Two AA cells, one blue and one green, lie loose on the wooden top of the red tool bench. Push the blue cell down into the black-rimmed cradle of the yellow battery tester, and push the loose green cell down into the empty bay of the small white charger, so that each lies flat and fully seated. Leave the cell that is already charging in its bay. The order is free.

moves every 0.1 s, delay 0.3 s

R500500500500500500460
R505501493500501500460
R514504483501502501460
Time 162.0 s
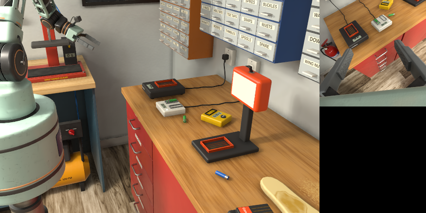C526 R423598614585552488486499401080e373500555

R525507468501504502500
R535510457502505503500
R540512450502506503460
R542514447502506503480
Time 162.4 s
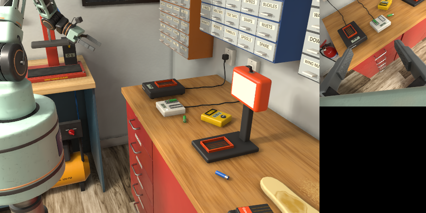C526 R426599611584552487485499401078e373499554

R542514447501506503500
R542515447501507504500
R542516447502507504500
R542517447502507504500
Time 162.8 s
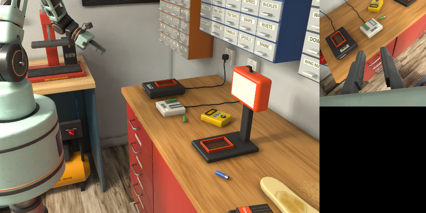C526 R440603594581556483478501402026e379495549

R542517447502506503500
R542517448502506503500
R542518448502506503500
R541518448502507503500
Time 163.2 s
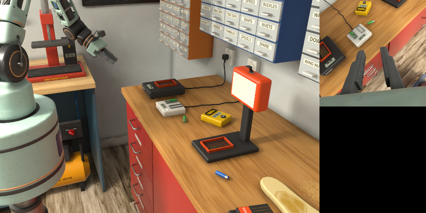C526 R455609576577560477470502404026e386493545

R541518448501507503500
R541519448501507503500e526508500
R541519448502506504500
R541519448502506504500
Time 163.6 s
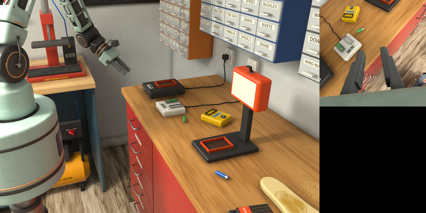C526 R470615558573563473463503407026e395493542

R541519448502506503500
R541520448502507503500
R541521449502507503500
R541521449502506503500
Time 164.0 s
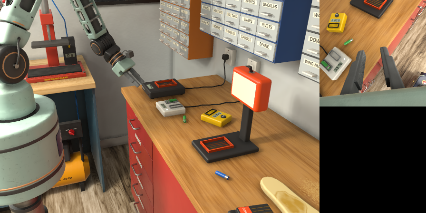C526 R484622540568567468456502410026e404496542

R541521449502506503500
R540521449502506503500
R539521449502507503500
R538520448502506503500
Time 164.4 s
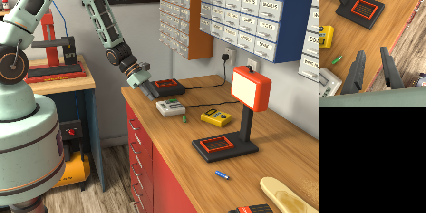C526 R499630522563570465449503414026e418502540

R540522450502506503500e538526487
R541522451502506503500e537529487
R541522451502506503500
R540522452502506503500
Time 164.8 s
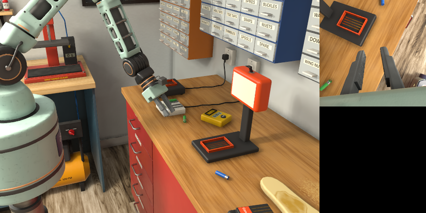C526 R513637504557573461442502419026e432509535

R540522450502506503500e536534481
R541523450502506503500e538530464
R540522450502506503500
R538521451502506503500
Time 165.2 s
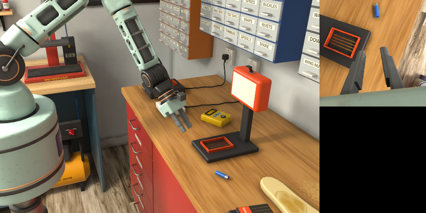C526 R527645487551576459436502423026e445520531

R533519458501506502500
R526516468501504502500
R517510480501502501500
hold
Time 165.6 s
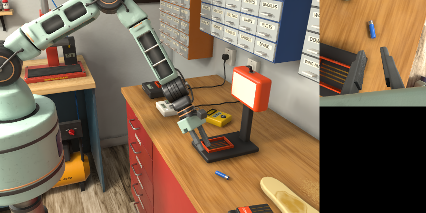C526 R541654470545579457430501428026e458530515

hold
R500499500
hold
hold
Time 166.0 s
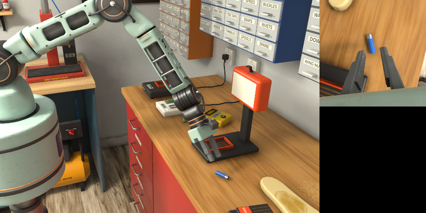C526 R547657462542580456428500431026e464535501

hold
hold
R500499501
hold
hold
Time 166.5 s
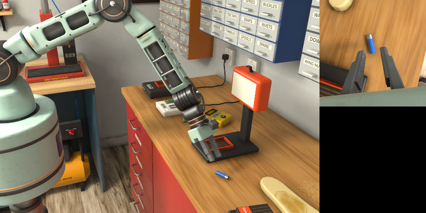C526 R547657463542580457428500431026e464535501

hold
R500500500
R504506498500499500500
R508513496500498500500
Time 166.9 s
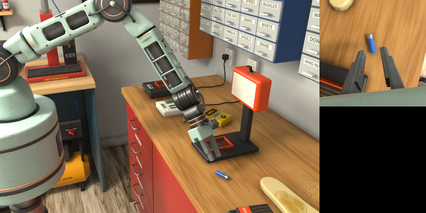C526 R547657463542580457428500430026e464535501

R512522492500496500500
R515527491500495500500
R514527490
R512525490
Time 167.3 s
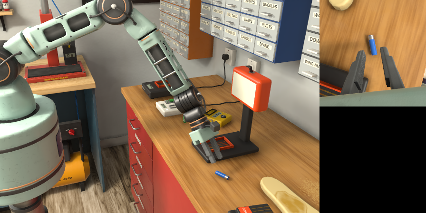C526 R549660462543580457429500430026e465537501

R508519493
R505513496
R501507499
hold
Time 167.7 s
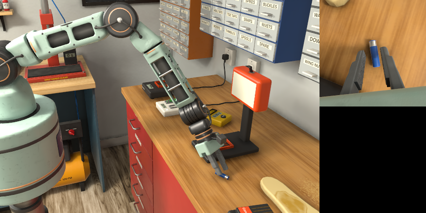C526 R554669459544580459432500427026e469546498

R498500500
R499500499500500500481
R500500498
hold
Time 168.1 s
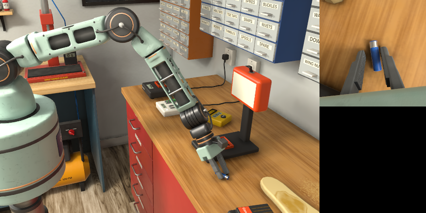C526 R554672459545579459432500427026e470550498

hold
hold
hold
R500499502
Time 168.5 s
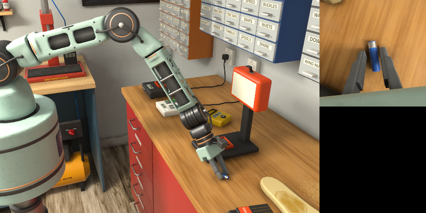C526 R554672458544580459432500427015e470550498

R501499502
hold
hold
hold
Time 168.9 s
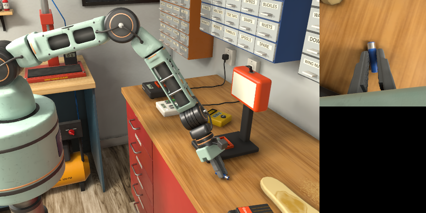C526 R554672458544580459432500427013e470550497

R499500499
hold
R499498500
R498487505500497500500
R497474512500492500500
R496462521500486500500
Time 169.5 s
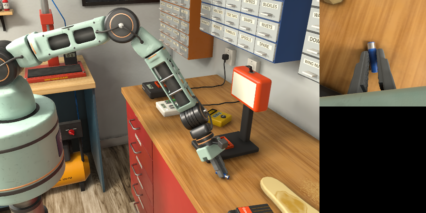C526 R555672458545580459432500427013e470550497

R495458529500481501500
R495463531500481501500e481479556
R495469531500482500500e481492566
R494474532500484500500e481499564
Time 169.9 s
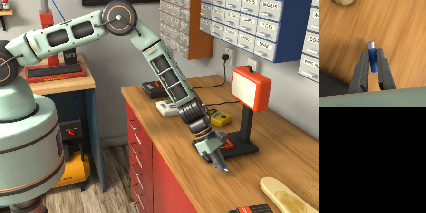C526 R554665462548579463438500421013e467544501

R496473538500482499500
R495472543500479500500
R494475551500477500500
R494480556500477500500
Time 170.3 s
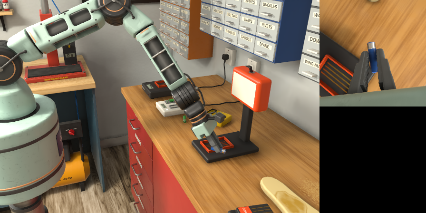C526 R552654473554580474457500410013e461538520

R494484557500477500500
R495488559500476500500
R497492560500476500500
R498495561500476500500e490499516
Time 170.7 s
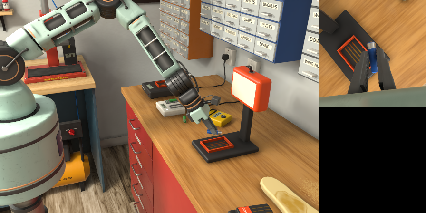C526 R550645489559580489482500402013e454534531

R499499560500476500500
R500502560500476500500
R502506559500477500500
R504510559501477500500
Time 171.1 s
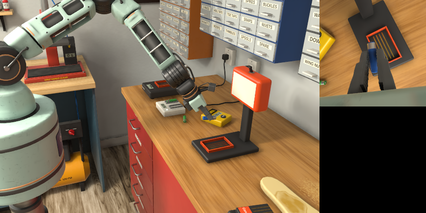C526 R549642510560580506510500401013e449531537

R506514558501476500500
R507518555501476500500
R511521550500476500500
R513525547500477500500
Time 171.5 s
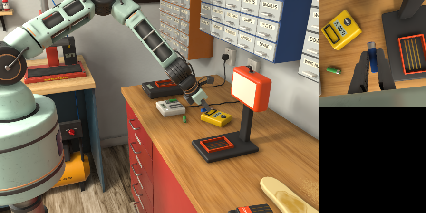C526 R550643531556580522538499407013e448534541

R515525539500480500500
R513522529501484500500
R508513516501490500500
R504507508
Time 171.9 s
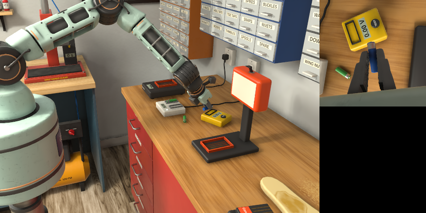C526 R553651549547580537563500422013e453544542

hold
R500499499
R500499498
R500499499
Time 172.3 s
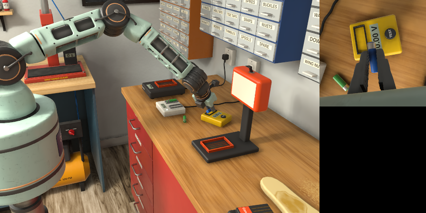C526 R557657557540580545574500432013e457553540

R501501506500500499500
R502503516
R503506526
R504506531e496516513
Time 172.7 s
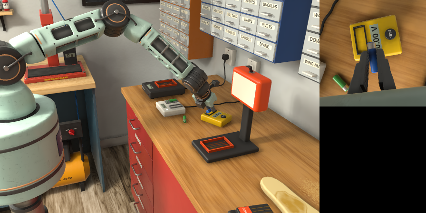C526 R557657557540580545574500432013e457553540

R505508527
R506510519500499499500
R505510509
R503510503500500500510
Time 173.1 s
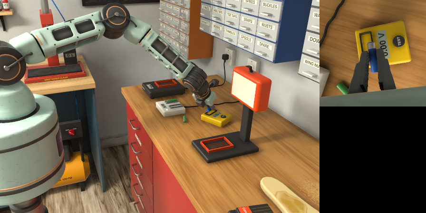C526 R558658564541580545574500432013e456556543

R501506501500500500504
R500503500
hold
hold
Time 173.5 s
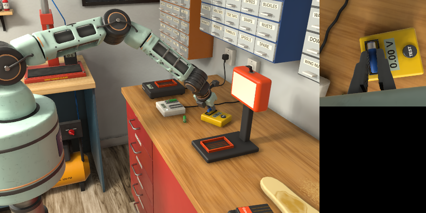C526 R560662569541579545574500433013e456561544

hold
hold
R499495500
R500492500500500500483
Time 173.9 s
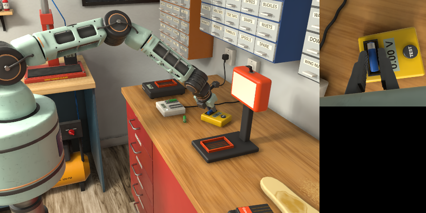C526 R560663569541579545574500433017e457562544

R501492499
hold
hold
hold
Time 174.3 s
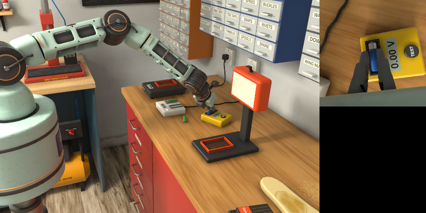C526 R559662569541579545574500433006e456561544

R500501502
R501504504
R501507504
R501508502
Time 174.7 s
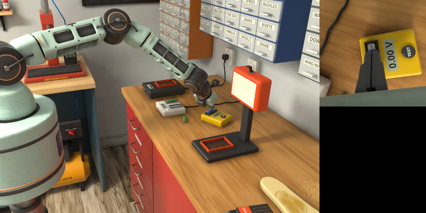C526 R560661569541579545574499433000e456561544

hold
hold
hold
R500498500
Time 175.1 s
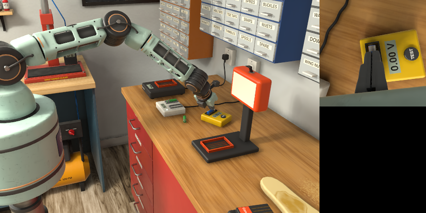C526 R560662570541579545574499433000e457562544

R499491499
R493483496500497500500
R485477493500493500526
R475479489499487500500
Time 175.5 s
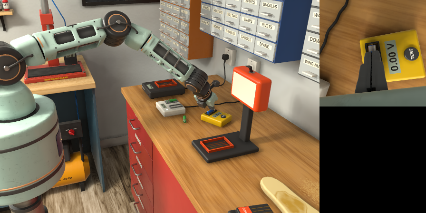C526 R560662570541579545574500433000e457563544

R469483486499483501500
R464489484498480501500
R462493482499479501500
R461499482498478501500
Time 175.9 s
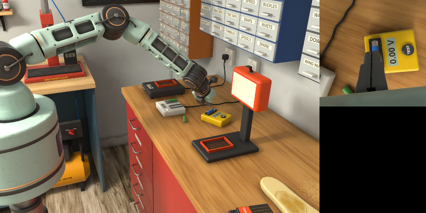C526 R556656568538579547579499438000e455555544

R461503483499478501500
R461508484499478501500
R462513485499478501500
R468517488499481501500
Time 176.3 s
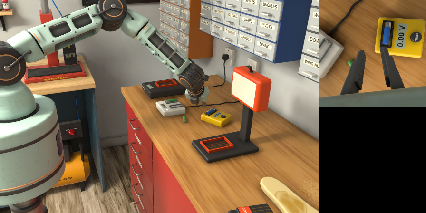C526 R544653562525581554591499459026e454547541

R476518492499484501500e504511500
R485513496499490501500
hold
hold
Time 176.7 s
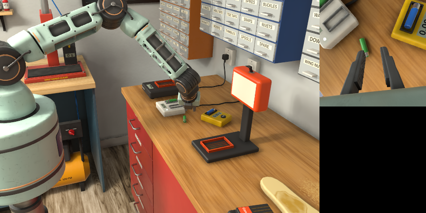C526 R531657557511581557599499483026e455546539

hold
hold
hold
hold
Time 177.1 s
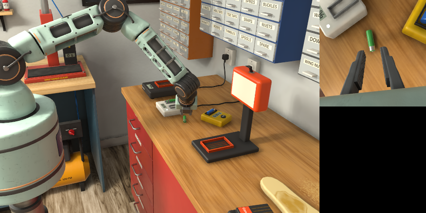C526 R527661556505582557600499492026e456548539

R500500499
R500500498
hold
hold
hold
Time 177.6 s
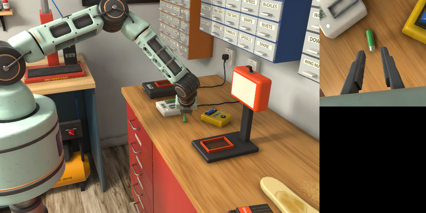C526 R527661556505582557600499492026e456548539

hold
R498509513500498500500
R497519524500497500500
R496526528500497500500
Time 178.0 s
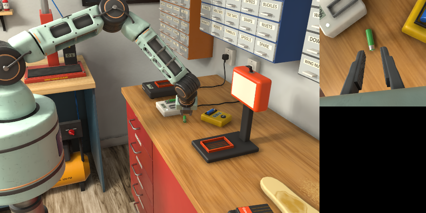C526 R527661555505582557600499492026e456548539

R499525521500498500500
R500519512
R500513507
R500507503
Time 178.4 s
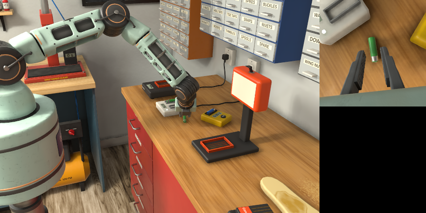C526 R526667563503582557600500495026e456553541

hold
hold
R500500500500500500481
hold
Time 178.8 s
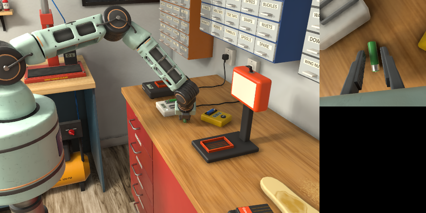C526 R526672565503582557600500496026e457558542

hold
hold
hold
hold
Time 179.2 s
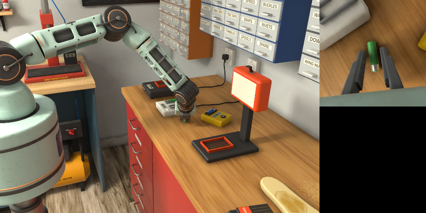C526 R526672565503582557600500496017e457558542

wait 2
R498492501500504500500
R497485502500509500500
R496480503500515500500
R495482504500519500500
R495484503500521500500
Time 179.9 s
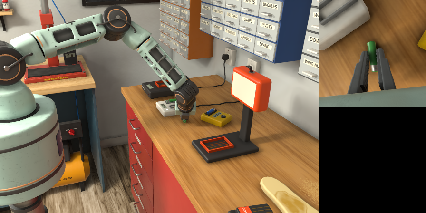C526 R526671565504582557600500493013e457557542

R495486503500522500500
R494486503500523500500
R493487503500523500500
R492487504500523500500e478479515
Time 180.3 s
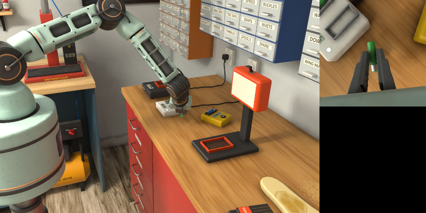C526 R525665567517582555596500471013e452548545

R492489505500523500500
R491489505500523500500
R490489505500523500500
R489491504500522500500
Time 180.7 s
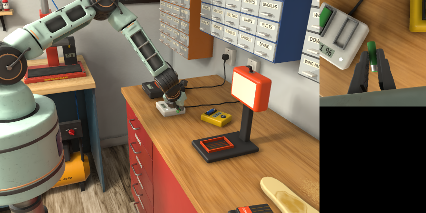C526 R523660567531582548584500446013e445540549

R489492504500522500500
R489494504499523500500
R489496504500523500500
R489500504500523500500
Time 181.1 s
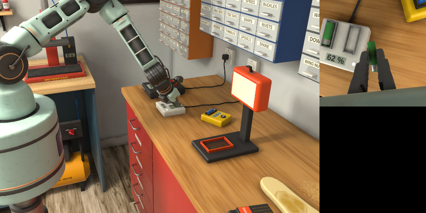C526 R519657569543582538566500425013e437534554

R489504504500521500500
R493503503500515500500
hold
hold
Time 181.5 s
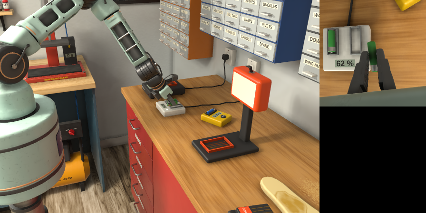C526 R516656571552582525543500410013e429531560

hold
R500500500
R500500501
R504502508
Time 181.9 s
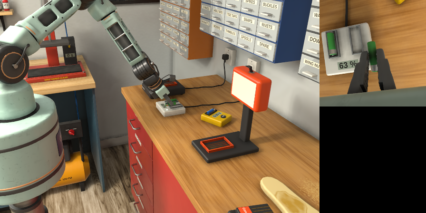C526 R514657571554582520534500406013e425532564

R508503517
R512506528499501500500
R513507532
R513508526
R513509515
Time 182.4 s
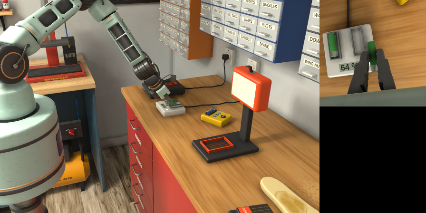C526 R516658573554582520534500406013e426533563

R509510506
R505508501501500499510
R501505499500500499504
hold
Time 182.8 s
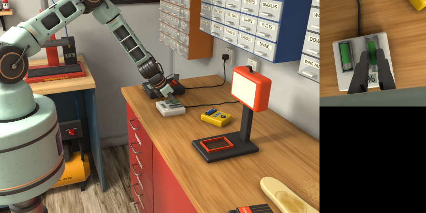C526 R520661583554582519534499406013e430537563

R500500500
R499499500
R499496501
R499492500500499500483
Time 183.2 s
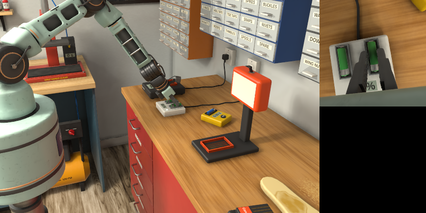C526 R521663583554582519533499406017e430540564

R499491500
hold
R500498500
R500501500
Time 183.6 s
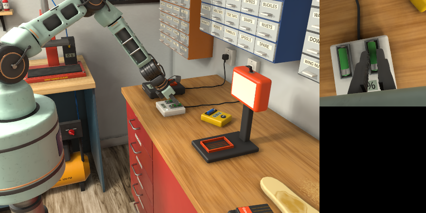C526 R521662583554582519534499406005e430539564

R502503500
R503506501
R503507501
R502507501
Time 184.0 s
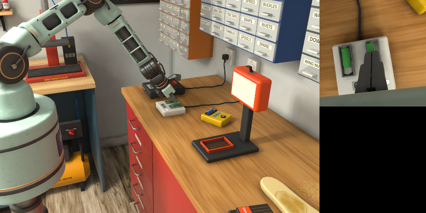C526 R521661583554582519534499406000e430537563

R500504500
hold
hold
R499497500
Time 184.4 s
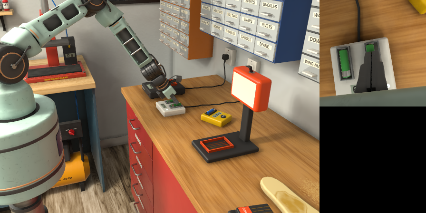C526 R522663584554582519534499406000e431539563

R499490500
R498481499
R496472497500500500540
R489464492500501500540
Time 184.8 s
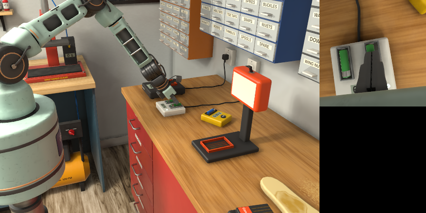C526 R522663584554582519534499406000e431539563

R482458489500500500540
R476459486500500500540
R473464485500500500540
R475473485500500500540
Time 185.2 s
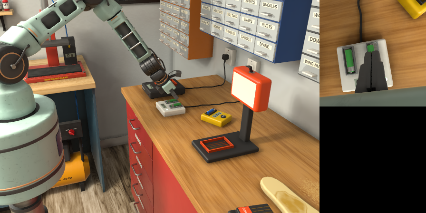C526 R521654582554582519534499406000e430532559

R480481488500500501539
R488490492
hold
R499499498
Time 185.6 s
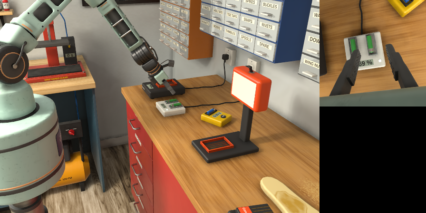C526 R512642577555582519534499406055e421519557

hold
hold
hold
hold
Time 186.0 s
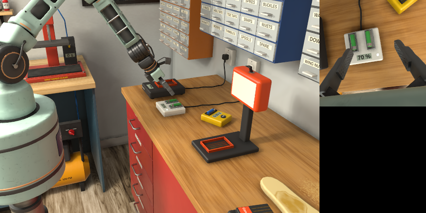C526 R509639576554582519534500406080e419515555

hold
hold
hold
hold
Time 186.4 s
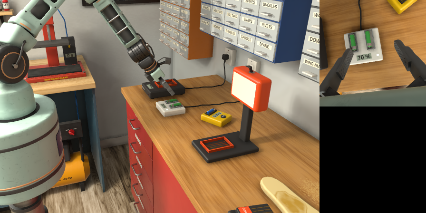C526 R509639576554582519534500406080e419515555

hold
hold
R500500500
R501500499
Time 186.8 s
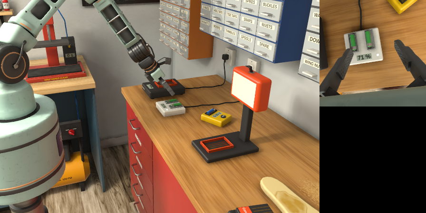C526 R509639576554582519534500406080e419515555

hold
hold
hold
hold
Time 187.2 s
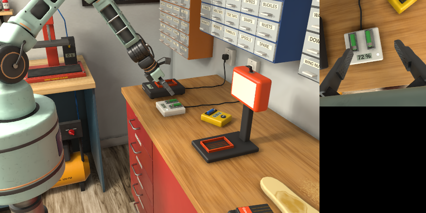C526 R509639576554582519534500406080e419515555

hold
hold
hold
hold
hold
hold
hold
hold
hold
hold
hold
R498499500
hold
hold
R499499501
hold
hold
hold
hold
hold
hold
hold
hold
hold
hold
hold
hold
hold
hold
hold
hold
hold
R499499499
R500499499
R501500499
R501499498
hold
hold
R500500500
R499500501
hold
hold
hold
hold
hold
hold
hold
hold
hold
hold
hold
hold
hold
hold
hold
hold
hold
hold
hold
hold
hold
hold
R499499501
hold
hold
R500499499
hold
hold
hold
hold
hold
hold
hold
hold
hold
hold
hold
hold
hold
hold
hold
hold
hold
hold
hold
hold
R501500499
hold
hold
hold
hold
hold
hold
hold
hold
hold
hold
hold
hold
hold
hold
hold
hold
hold
hold
hold
R498499500
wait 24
R499499500
hold
R501500499
done
